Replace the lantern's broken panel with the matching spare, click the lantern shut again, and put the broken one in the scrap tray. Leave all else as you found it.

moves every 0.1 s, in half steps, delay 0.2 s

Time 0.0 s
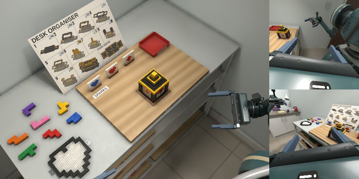C556 R563715368401510501498474597110e639752310 L488701297581516556555512417110e469740214

hold
B501499500
B503495500
B507490500
B510484500
B514479500
B516475500
B519472500
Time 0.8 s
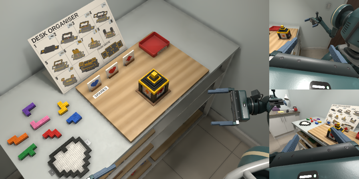C556 R563715372401510501498474597110e639752314 L488701302581516556555512417110e469740219

B521468499
B522466499
B523464500
B525462500
B525462500
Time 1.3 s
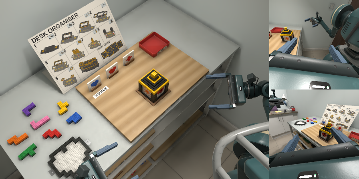C556 R564715390401510501498474597110e640752333 L489701321581516556555512417110e470740237

B525463500
B524464500
B522466499
B521468499
B519471500
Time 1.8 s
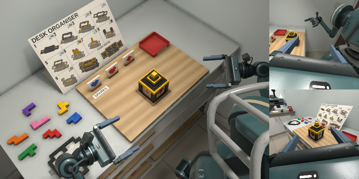C556 R564715414401510501498474597110e640752356 L489701344581516556555512417110e471740261

B516475500
B513479500
B511484500
B508489500
B504494500
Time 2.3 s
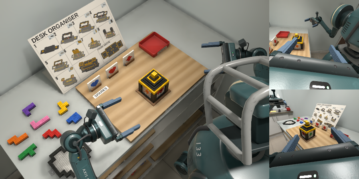C556 R565715432401510501499474597110e641752374 L490701362581517556555512417110e471740279

hold
hold
hold
hold
hold
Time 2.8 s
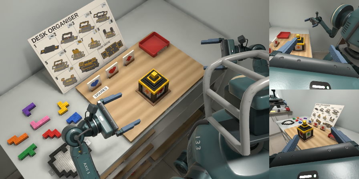C556 R565715435401510501498474597110e641752378 L490701366581516556555512417110e471740282

R489506501500494496500 L504506512496498502500
R478516500499488489500 L508516525494496505500
R465524502498480483500 L515526544490494507500
R453530501497474477500 L519532555487492511500
R449534501498472474500 L522538565484490513500
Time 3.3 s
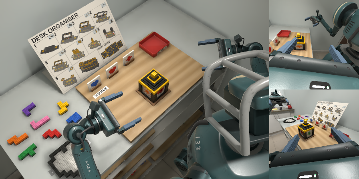C556 R562717435401515495492474596110e642751381 L491703369580520557556510418110e471740283

R452536502498472474500 L523540569482490513500
R452534502497472477500 L523542569482490513500
R450534503496472475500 L523542569482488513500
R452534502498470474500 L522542570482488513500
R454532503499470476500 L521540568482490513500
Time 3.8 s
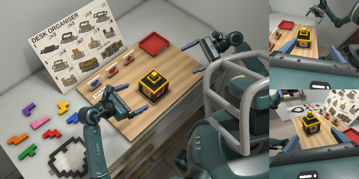C556 R549726435412536470461482590110e644742402 L497713387572538559562505422110e470737293

R453532504499472476500 L522540565484490513500
R454530503497474477500 L521536559486490512500
R462528504498476479500 L515528548487492511500
R470522504498480483500 L510518533490494507500e511492530
R481514503499488489500 L506510517496496504500
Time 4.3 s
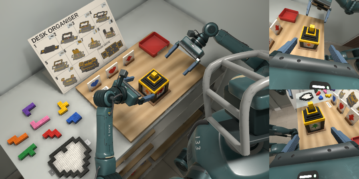C556 R537735436433553448436495577110e636727425 L503723404561554558568500427110e471732305

R489506501499496494500 L502504508
hold
L500500500
hold
hold
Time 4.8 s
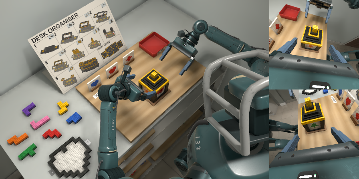C556 R533737436442557442430501571110e629722433 L504725408558557558570500429110e473731310

R491510491 L513510516
R479522481 L525520532
R468536471500498500500 L535528543500502500500
R460544464 L538532546
R460542464 L538536544
R464536469 L537534538
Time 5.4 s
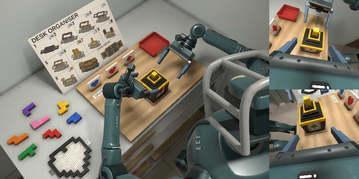C556 R529741433442557442430500571110e627725432 L509729413559557557570500428110e476731314

R468530471 L529528526
R470530471 L521520519
R477522476 L509510509
R486514485 L504502503
R493508495 L500500500
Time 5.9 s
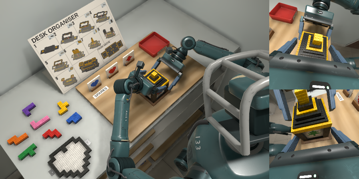C556 R520751424442557442429500571110e622732431 L517737422559557557569500428110e482732320

hold
R500500500
R500498500500500500473 L500500500500500500473
hold
R500500500
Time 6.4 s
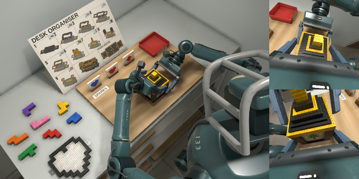C556 R518753422442557442429500571110e620733430 L517737423559557557570500428110e482733320

hold
hold
hold
R502510499504500498500
R502516499504500496500
R503524501506500495500 L498494501
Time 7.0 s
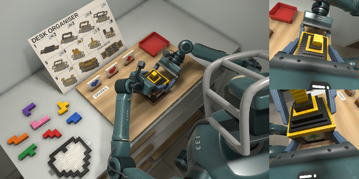C556 R518753422442557442430500571097e620733430 L517737423559557557569500428096e482733320

R503530501507500492500 L497490499501500497500
R503534501 L497482499
R503536501507500492500 L497474499503500496500
L497466499504500496500
R503536501 L496466497504500496500
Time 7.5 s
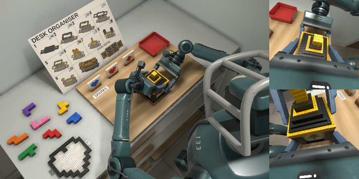C556 R518753422442558442430500571097e620733430 L517737423559557557569500428096e482732320

R503534501 L498490501
R502528499504500496500 L500494504
R502518499503500496500 L500496504499500498500
R502508499502500499500 L499498503
R502506499
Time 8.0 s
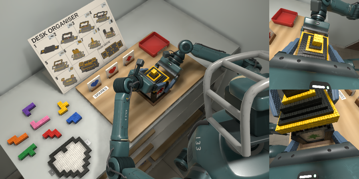C556 R518753422442558443430500571097e620733430 L517731422560554559570500428096e481731320

hold
hold
R500504500500500500513 L486490485497500504500
R503500501499500503500 L468482467496500506500
R513486513499500503500 L450482445497500504500e470502462
R530474528 L442490428e470512444
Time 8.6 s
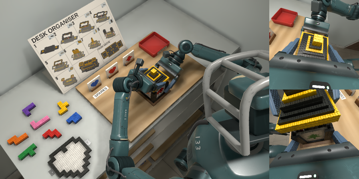C556 R518753422442558443430500571101e620733430 L516731421560555558570500428096e480731320

R543454541 L437496420e468514431
R546436542 L437496420498502501500e470510430
R525414519 L439498423
R497410486502498499460 L445496431
R478444444504498496460 L461498448
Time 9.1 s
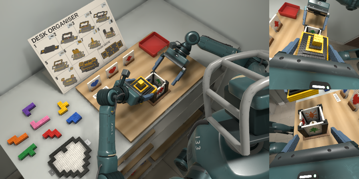C556 R526744429442557443430500571110e626727432 L501728403559557557570500428096e472733305

R471490416507500492460e483504506 L475498468
R475514419505500493460 L488498486
R482516442504500496460 L495500494
R490512467503500496460 L498500496
R496506484502500499460 L499500498
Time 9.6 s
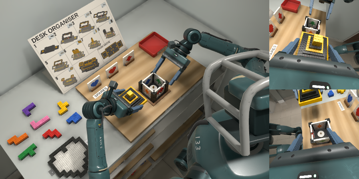C556 R522733416445563445429500571079e623724435 L492727391559558557569500428096e468733295

R497502495500500500463
hold
hold
hold
R495512494
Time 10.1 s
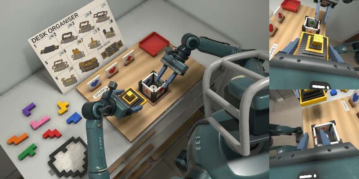C556 R521735411446564446429500571034e621725435 L492727391559558557569500428096e468733294

R489522487
R489530487
R495532494
R499528498
R500520500
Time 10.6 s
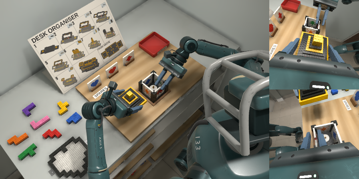C556 R519739409446564446429500571024e620727435 L491727391559558557569500428096e468733294

R500510500
R500504500
hold
R501500502502500499482
hold
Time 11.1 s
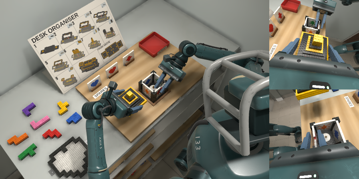C556 R519743409446564446429500571024e621728433 L492727391559558557569500428096e468733294

R500500500500500500500
hold
hold
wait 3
R500484500
R500466500
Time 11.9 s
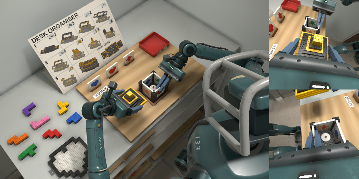C556 R519743409446564446429500571006e621728434 L492727391559558557569500428096e468733294

R500448500
R499436498
R500424500
R499420507501502502500
R498438541507506505500
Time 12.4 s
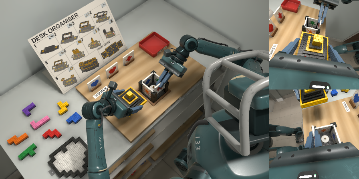C556 R519733409446565446429500571006e619725436 L492727391559558557569500428096e468733294

R498462577514510511500
R496488600521512514500
R496502612525514514500
R496512612527516513500
R497520611528518515500
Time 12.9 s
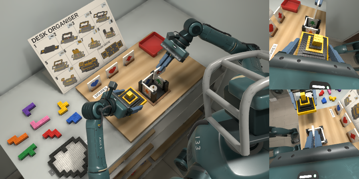C556 R518720423438565456434488575006e618719439 L492727391559558557569500428096e468733294

R496526609529518517500e520514486
R496530605529518517500
R496530603529518517500
R498530604530518516500
R498530604529518517500
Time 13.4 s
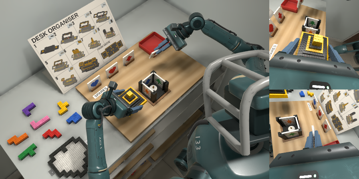C556 R516726452424562482450461577006e623720437 L492727391559558557569500428096e468733294

R497528602529518517500
R497526593526516516500
R499522579522514513500
R500514554515510508500
R499506530509506504500
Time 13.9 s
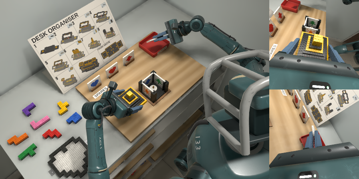C556 R515733478414550509470436570006e622727434 L491727391559558557569500428096e468733294

hold
hold
hold
R500500500
R500504500
R497518504
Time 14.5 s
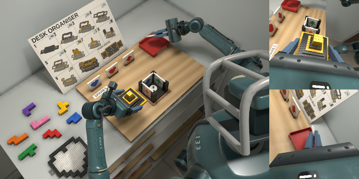C556 R515735486413546517476429567006e620730433 L491727391559558557569500428096e468733294

R494534505500498500500
R496546504
R497548504500498500500
R498538501
R500524500500500500522
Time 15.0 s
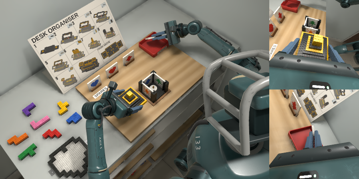C556 R514741487412546516475429566006e619732432 L491727391559558557569500428096e468733294

R500512500
R500504500
hold
hold
hold
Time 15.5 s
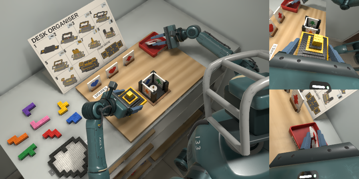C556 R514747487412545516475429566028e618735430 L492727391559558557569500428096e468733294

R505486493
R510474484500500500496
R512464479496498497500
R508458480490494494500
R504448485481488489500
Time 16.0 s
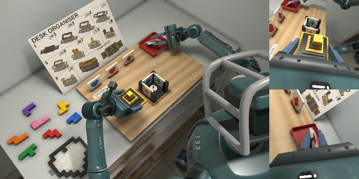C556 R515745486412545516475429566024e620734430 L491727391559558557569500428096e468733294

R496444484475486486500
R481450476472484485500
R462466463471484483500
R437486451471484483500
R420504444474484484500
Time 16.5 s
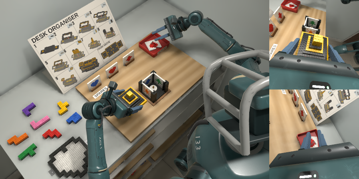C556 R514732480417556499461444574024e616725437 L492727391559558557569500428096e468733294

R412512437475484486500
R412512437475486486500
R412514437475486486500
R411512437475486486500
R413512438477486485500
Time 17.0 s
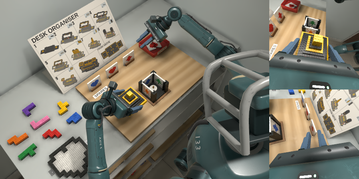C556 R495732465428564473444470577024e592723441 L492727391559558557569500428096e468733294

R416512439478486487500
R426510445480488487500
R441508458484492490500
R465504475490496494500
R483502488495498498500
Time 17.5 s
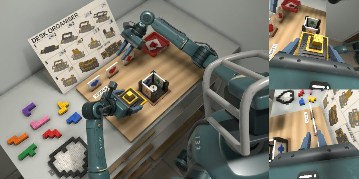C556 R473735449443565451431495573024e565718436 L491727391559558557569500428096e468733294

R495500498
R499500498
hold
R500500500
R497502499
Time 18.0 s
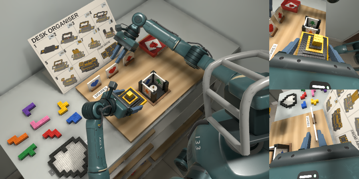C556 R468735445445564446430500571024e559715434 L492727391559558557569500428096e468733294

R490506494
R482514487
R475520481
R474526479500498500500
R482528487
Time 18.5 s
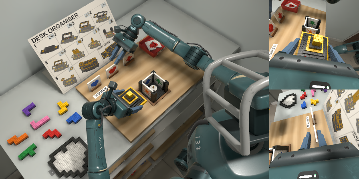C556 R466737444445564446430500571024e558716433 L492727391559558557569500428096e468733294

R493530495
R499526498
R500520500
hold
R500504500
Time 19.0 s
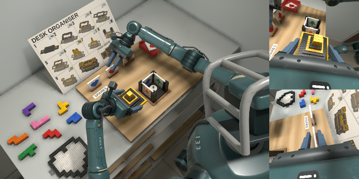C556 R462744441446564445429500570024e555718430 L492727391559558557569500428096e468733294

hold
R500500500500500500483
hold
hold
hold
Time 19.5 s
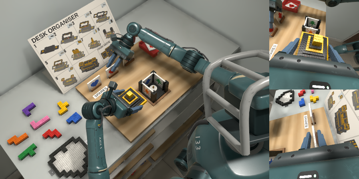C556 R462745441446564446429500570019e555718430 L491727391559558557569500428096e468733294

hold
hold
R500498500500500500497
hold
hold
R500500500500500500508
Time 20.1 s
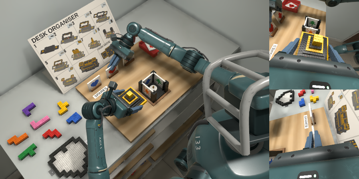C556 R462745441446564446429500570005e555718430 L491727391559558557569500428096e468733294

hold
hold
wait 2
R500484500
R502468499
R503456496
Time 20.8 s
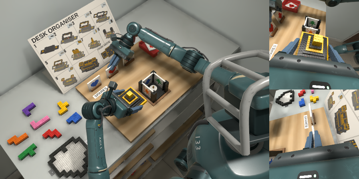C556 R462745441446564446429500570006e555718430 L491727391559558557569500428096e468733294

R509452491e516492514
R528442479
R551438468498500501500
R572444460496500504500
R581454457
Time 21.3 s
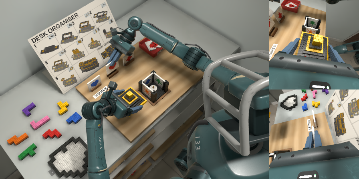C556 R465734439446564446429500571006e559717433 L491727391559558557569500428096e468733294

R587462454495500503500
R589468451493498504500
R591478450494498505500
R593486449
R590494448496498502500
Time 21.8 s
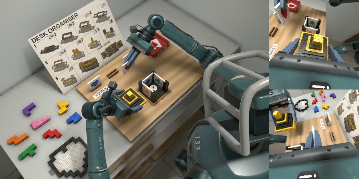C556 R486722428443561444430500571006e580725438 L491727391559558557569500428096e468733294

R590498448495498503500
R589498449496500504500
R584500453
R561510465496498502500
R537518479
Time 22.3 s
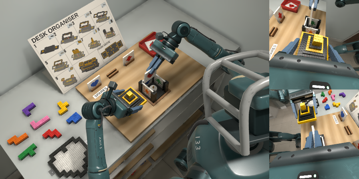C556 R510720415441557442430500571006e605730437 L491727391559558557569500428096e468733294

R516518492
R504512500
hold
hold
R500500500
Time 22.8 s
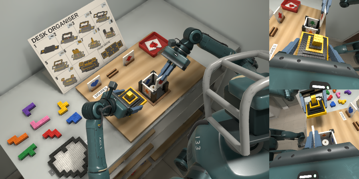C556 R520723409441556441429500571006e616731433 L492727391559558557569500428096e468733294

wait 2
R499502498
R499506498
R499508498
R500510500
R501508502502500499500
R504506503504500498500
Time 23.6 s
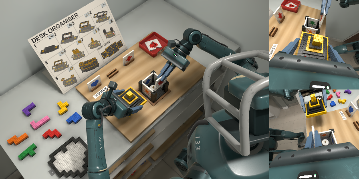C556 R520724409441555441429500571006e616732433 L491727391559558557569500428096e468733294

R501504502506500495500
R497506499507500492500
R496506497507500492500
R498508496508500494500
R498510496
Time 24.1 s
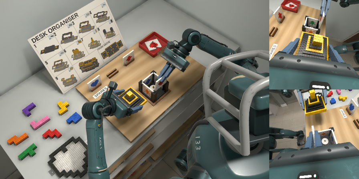C556 R520726410443560443429500571006e616730434 L492727391559558557569500428096e468733294

R496510497503500496500
hold
hold
hold
R500514500
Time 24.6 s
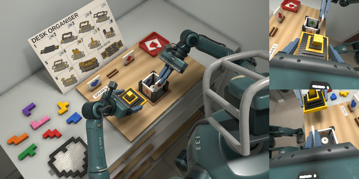C556 R519728409446564446429500571006e614730435 L492727391559558557569500428096e468733294

R500530500
R500540500
R500542500
R502542499
R502540499
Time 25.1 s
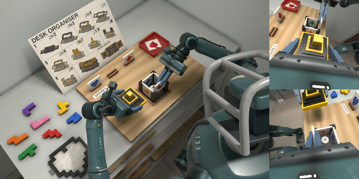C556 R519733409446564445429500571006e616731433 L492727391559558557569500428096e468733294

R500532500
R500522500500500500516
R500510500
hold
hold
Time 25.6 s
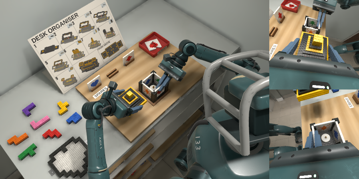C556 R519742409446564445429500571009e619734430 L491727391559558557569500428096e468733294

hold
hold
R504480504
R512460514500500500540
R523456542499500503540
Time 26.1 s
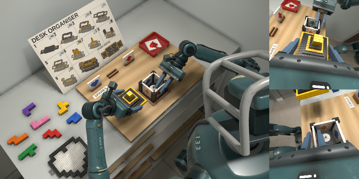C556 R519743409446564445429500571022e619734430 L492727391559558557569500428096e468733294

R537466569496500504540 L504500503
R544480588494500505540e528486497 L515500517
R546496591494500505540 L529502535
R539512579494500505540 L547504557
R532522560496500504540 L560504575
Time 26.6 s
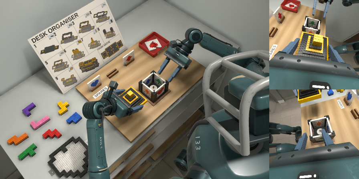C556 R526734422444561444429500571054e623729432 L493727392559558557569500428096e469733295

R521520537499500503538 L569504584
R509512518 L569506584
R503506505 L566506579e541492569
L558510572
L540518549
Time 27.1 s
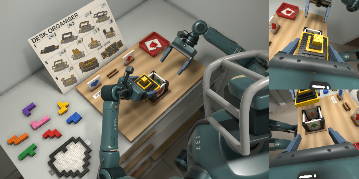C556 R533738436442557442429500571099e626729431 L508729411559558556569500428096e475731312

L522526527
L507522510
L501514502
hold
hold
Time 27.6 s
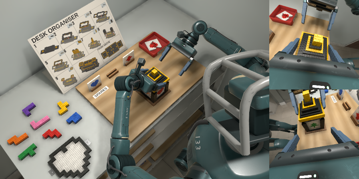C556 R533738436442558442429500571110e626729431 L517734423559558557569500428096e482731321

hold
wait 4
L500502500
L499506498
L499508498
L500508500
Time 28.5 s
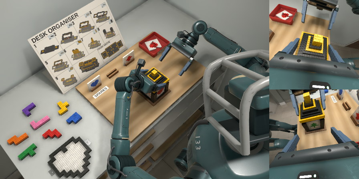C556 R533738436442558442429500571110e626729431 L517735423559558557569500428096e482731321

L500508500
L500508500
L500508500
L500506500
hold
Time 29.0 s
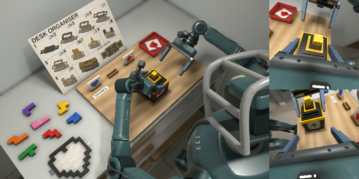C556 R533738436442558442429500571110e626729431 L517737423559557557569500428096e482732320

R500500500
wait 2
L499516498498500501500
L499524498497500504500
L499534498496500504500
L499542498
L499546498494500505500
L499550498
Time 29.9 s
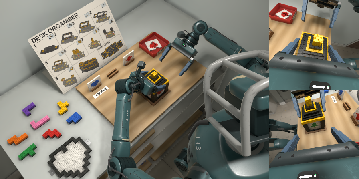C556 R533738436442558443429499571110e626729431 L517737423559557558569501428096e482732320

L499550498
L499548498
L499540498494500505500
L499528498
L499516498495500503500
L500506500496500502500
L500500500
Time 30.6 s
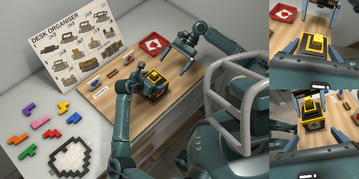C556 R533738436442558443430500571110e626729431 L517737422559557558569501428096e482733320

L500496500
L500494500498500501500
hold
hold
L500498500
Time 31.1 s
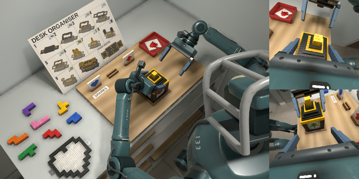C556 R533738436442558442429500571110e626729431 L517737423559558557569500428096e482732320

L500502500500500500514
hold
L499502498
hold
R500500500
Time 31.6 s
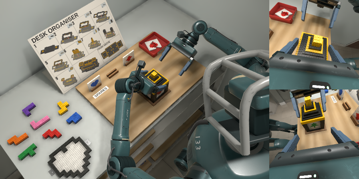C556 R533738436442558443429500571110e626729431 L517737423559558557569500428106e482732320

R503494501
R504488504 L499500498
R508480507 L491492491
R510472511 L479480481
R513464513 L467464470e479496481
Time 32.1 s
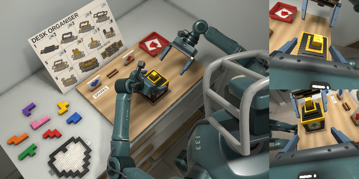C556 R533737436442558442429500571110e626728431 L517737422559558557569500428110e482732320

R515460513 L457452459
R513460513 L453444454
R513464513498500501500 L451438455
R512472510 L456440462
R508478507 L463446467
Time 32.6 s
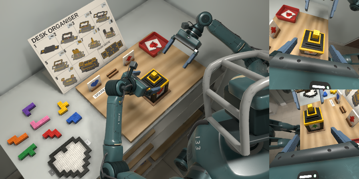C556 R536728440442558443430500571110e627724434 L508727414559558557570500428110e475730315

R504484504 L474462475
R503490505 L483476484
L494490492
hold
hold
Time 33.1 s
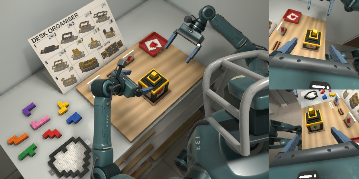C556 R538722442442557442430500571110e627721435 L500715406559558557569500428110e469725311

hold
hold
hold
hold
hold
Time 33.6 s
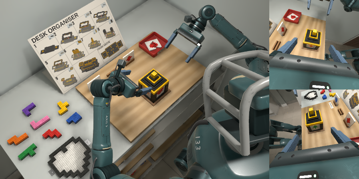C556 R538722442442557442430500571110e627721435 L500715405559558557569500428110e469724310

hold
hold
hold
hold
hold
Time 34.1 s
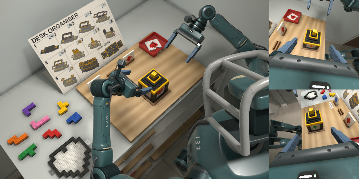C556 R538722442442557442430500571110e627721435 L500715405559558557569500428110e469724310

done
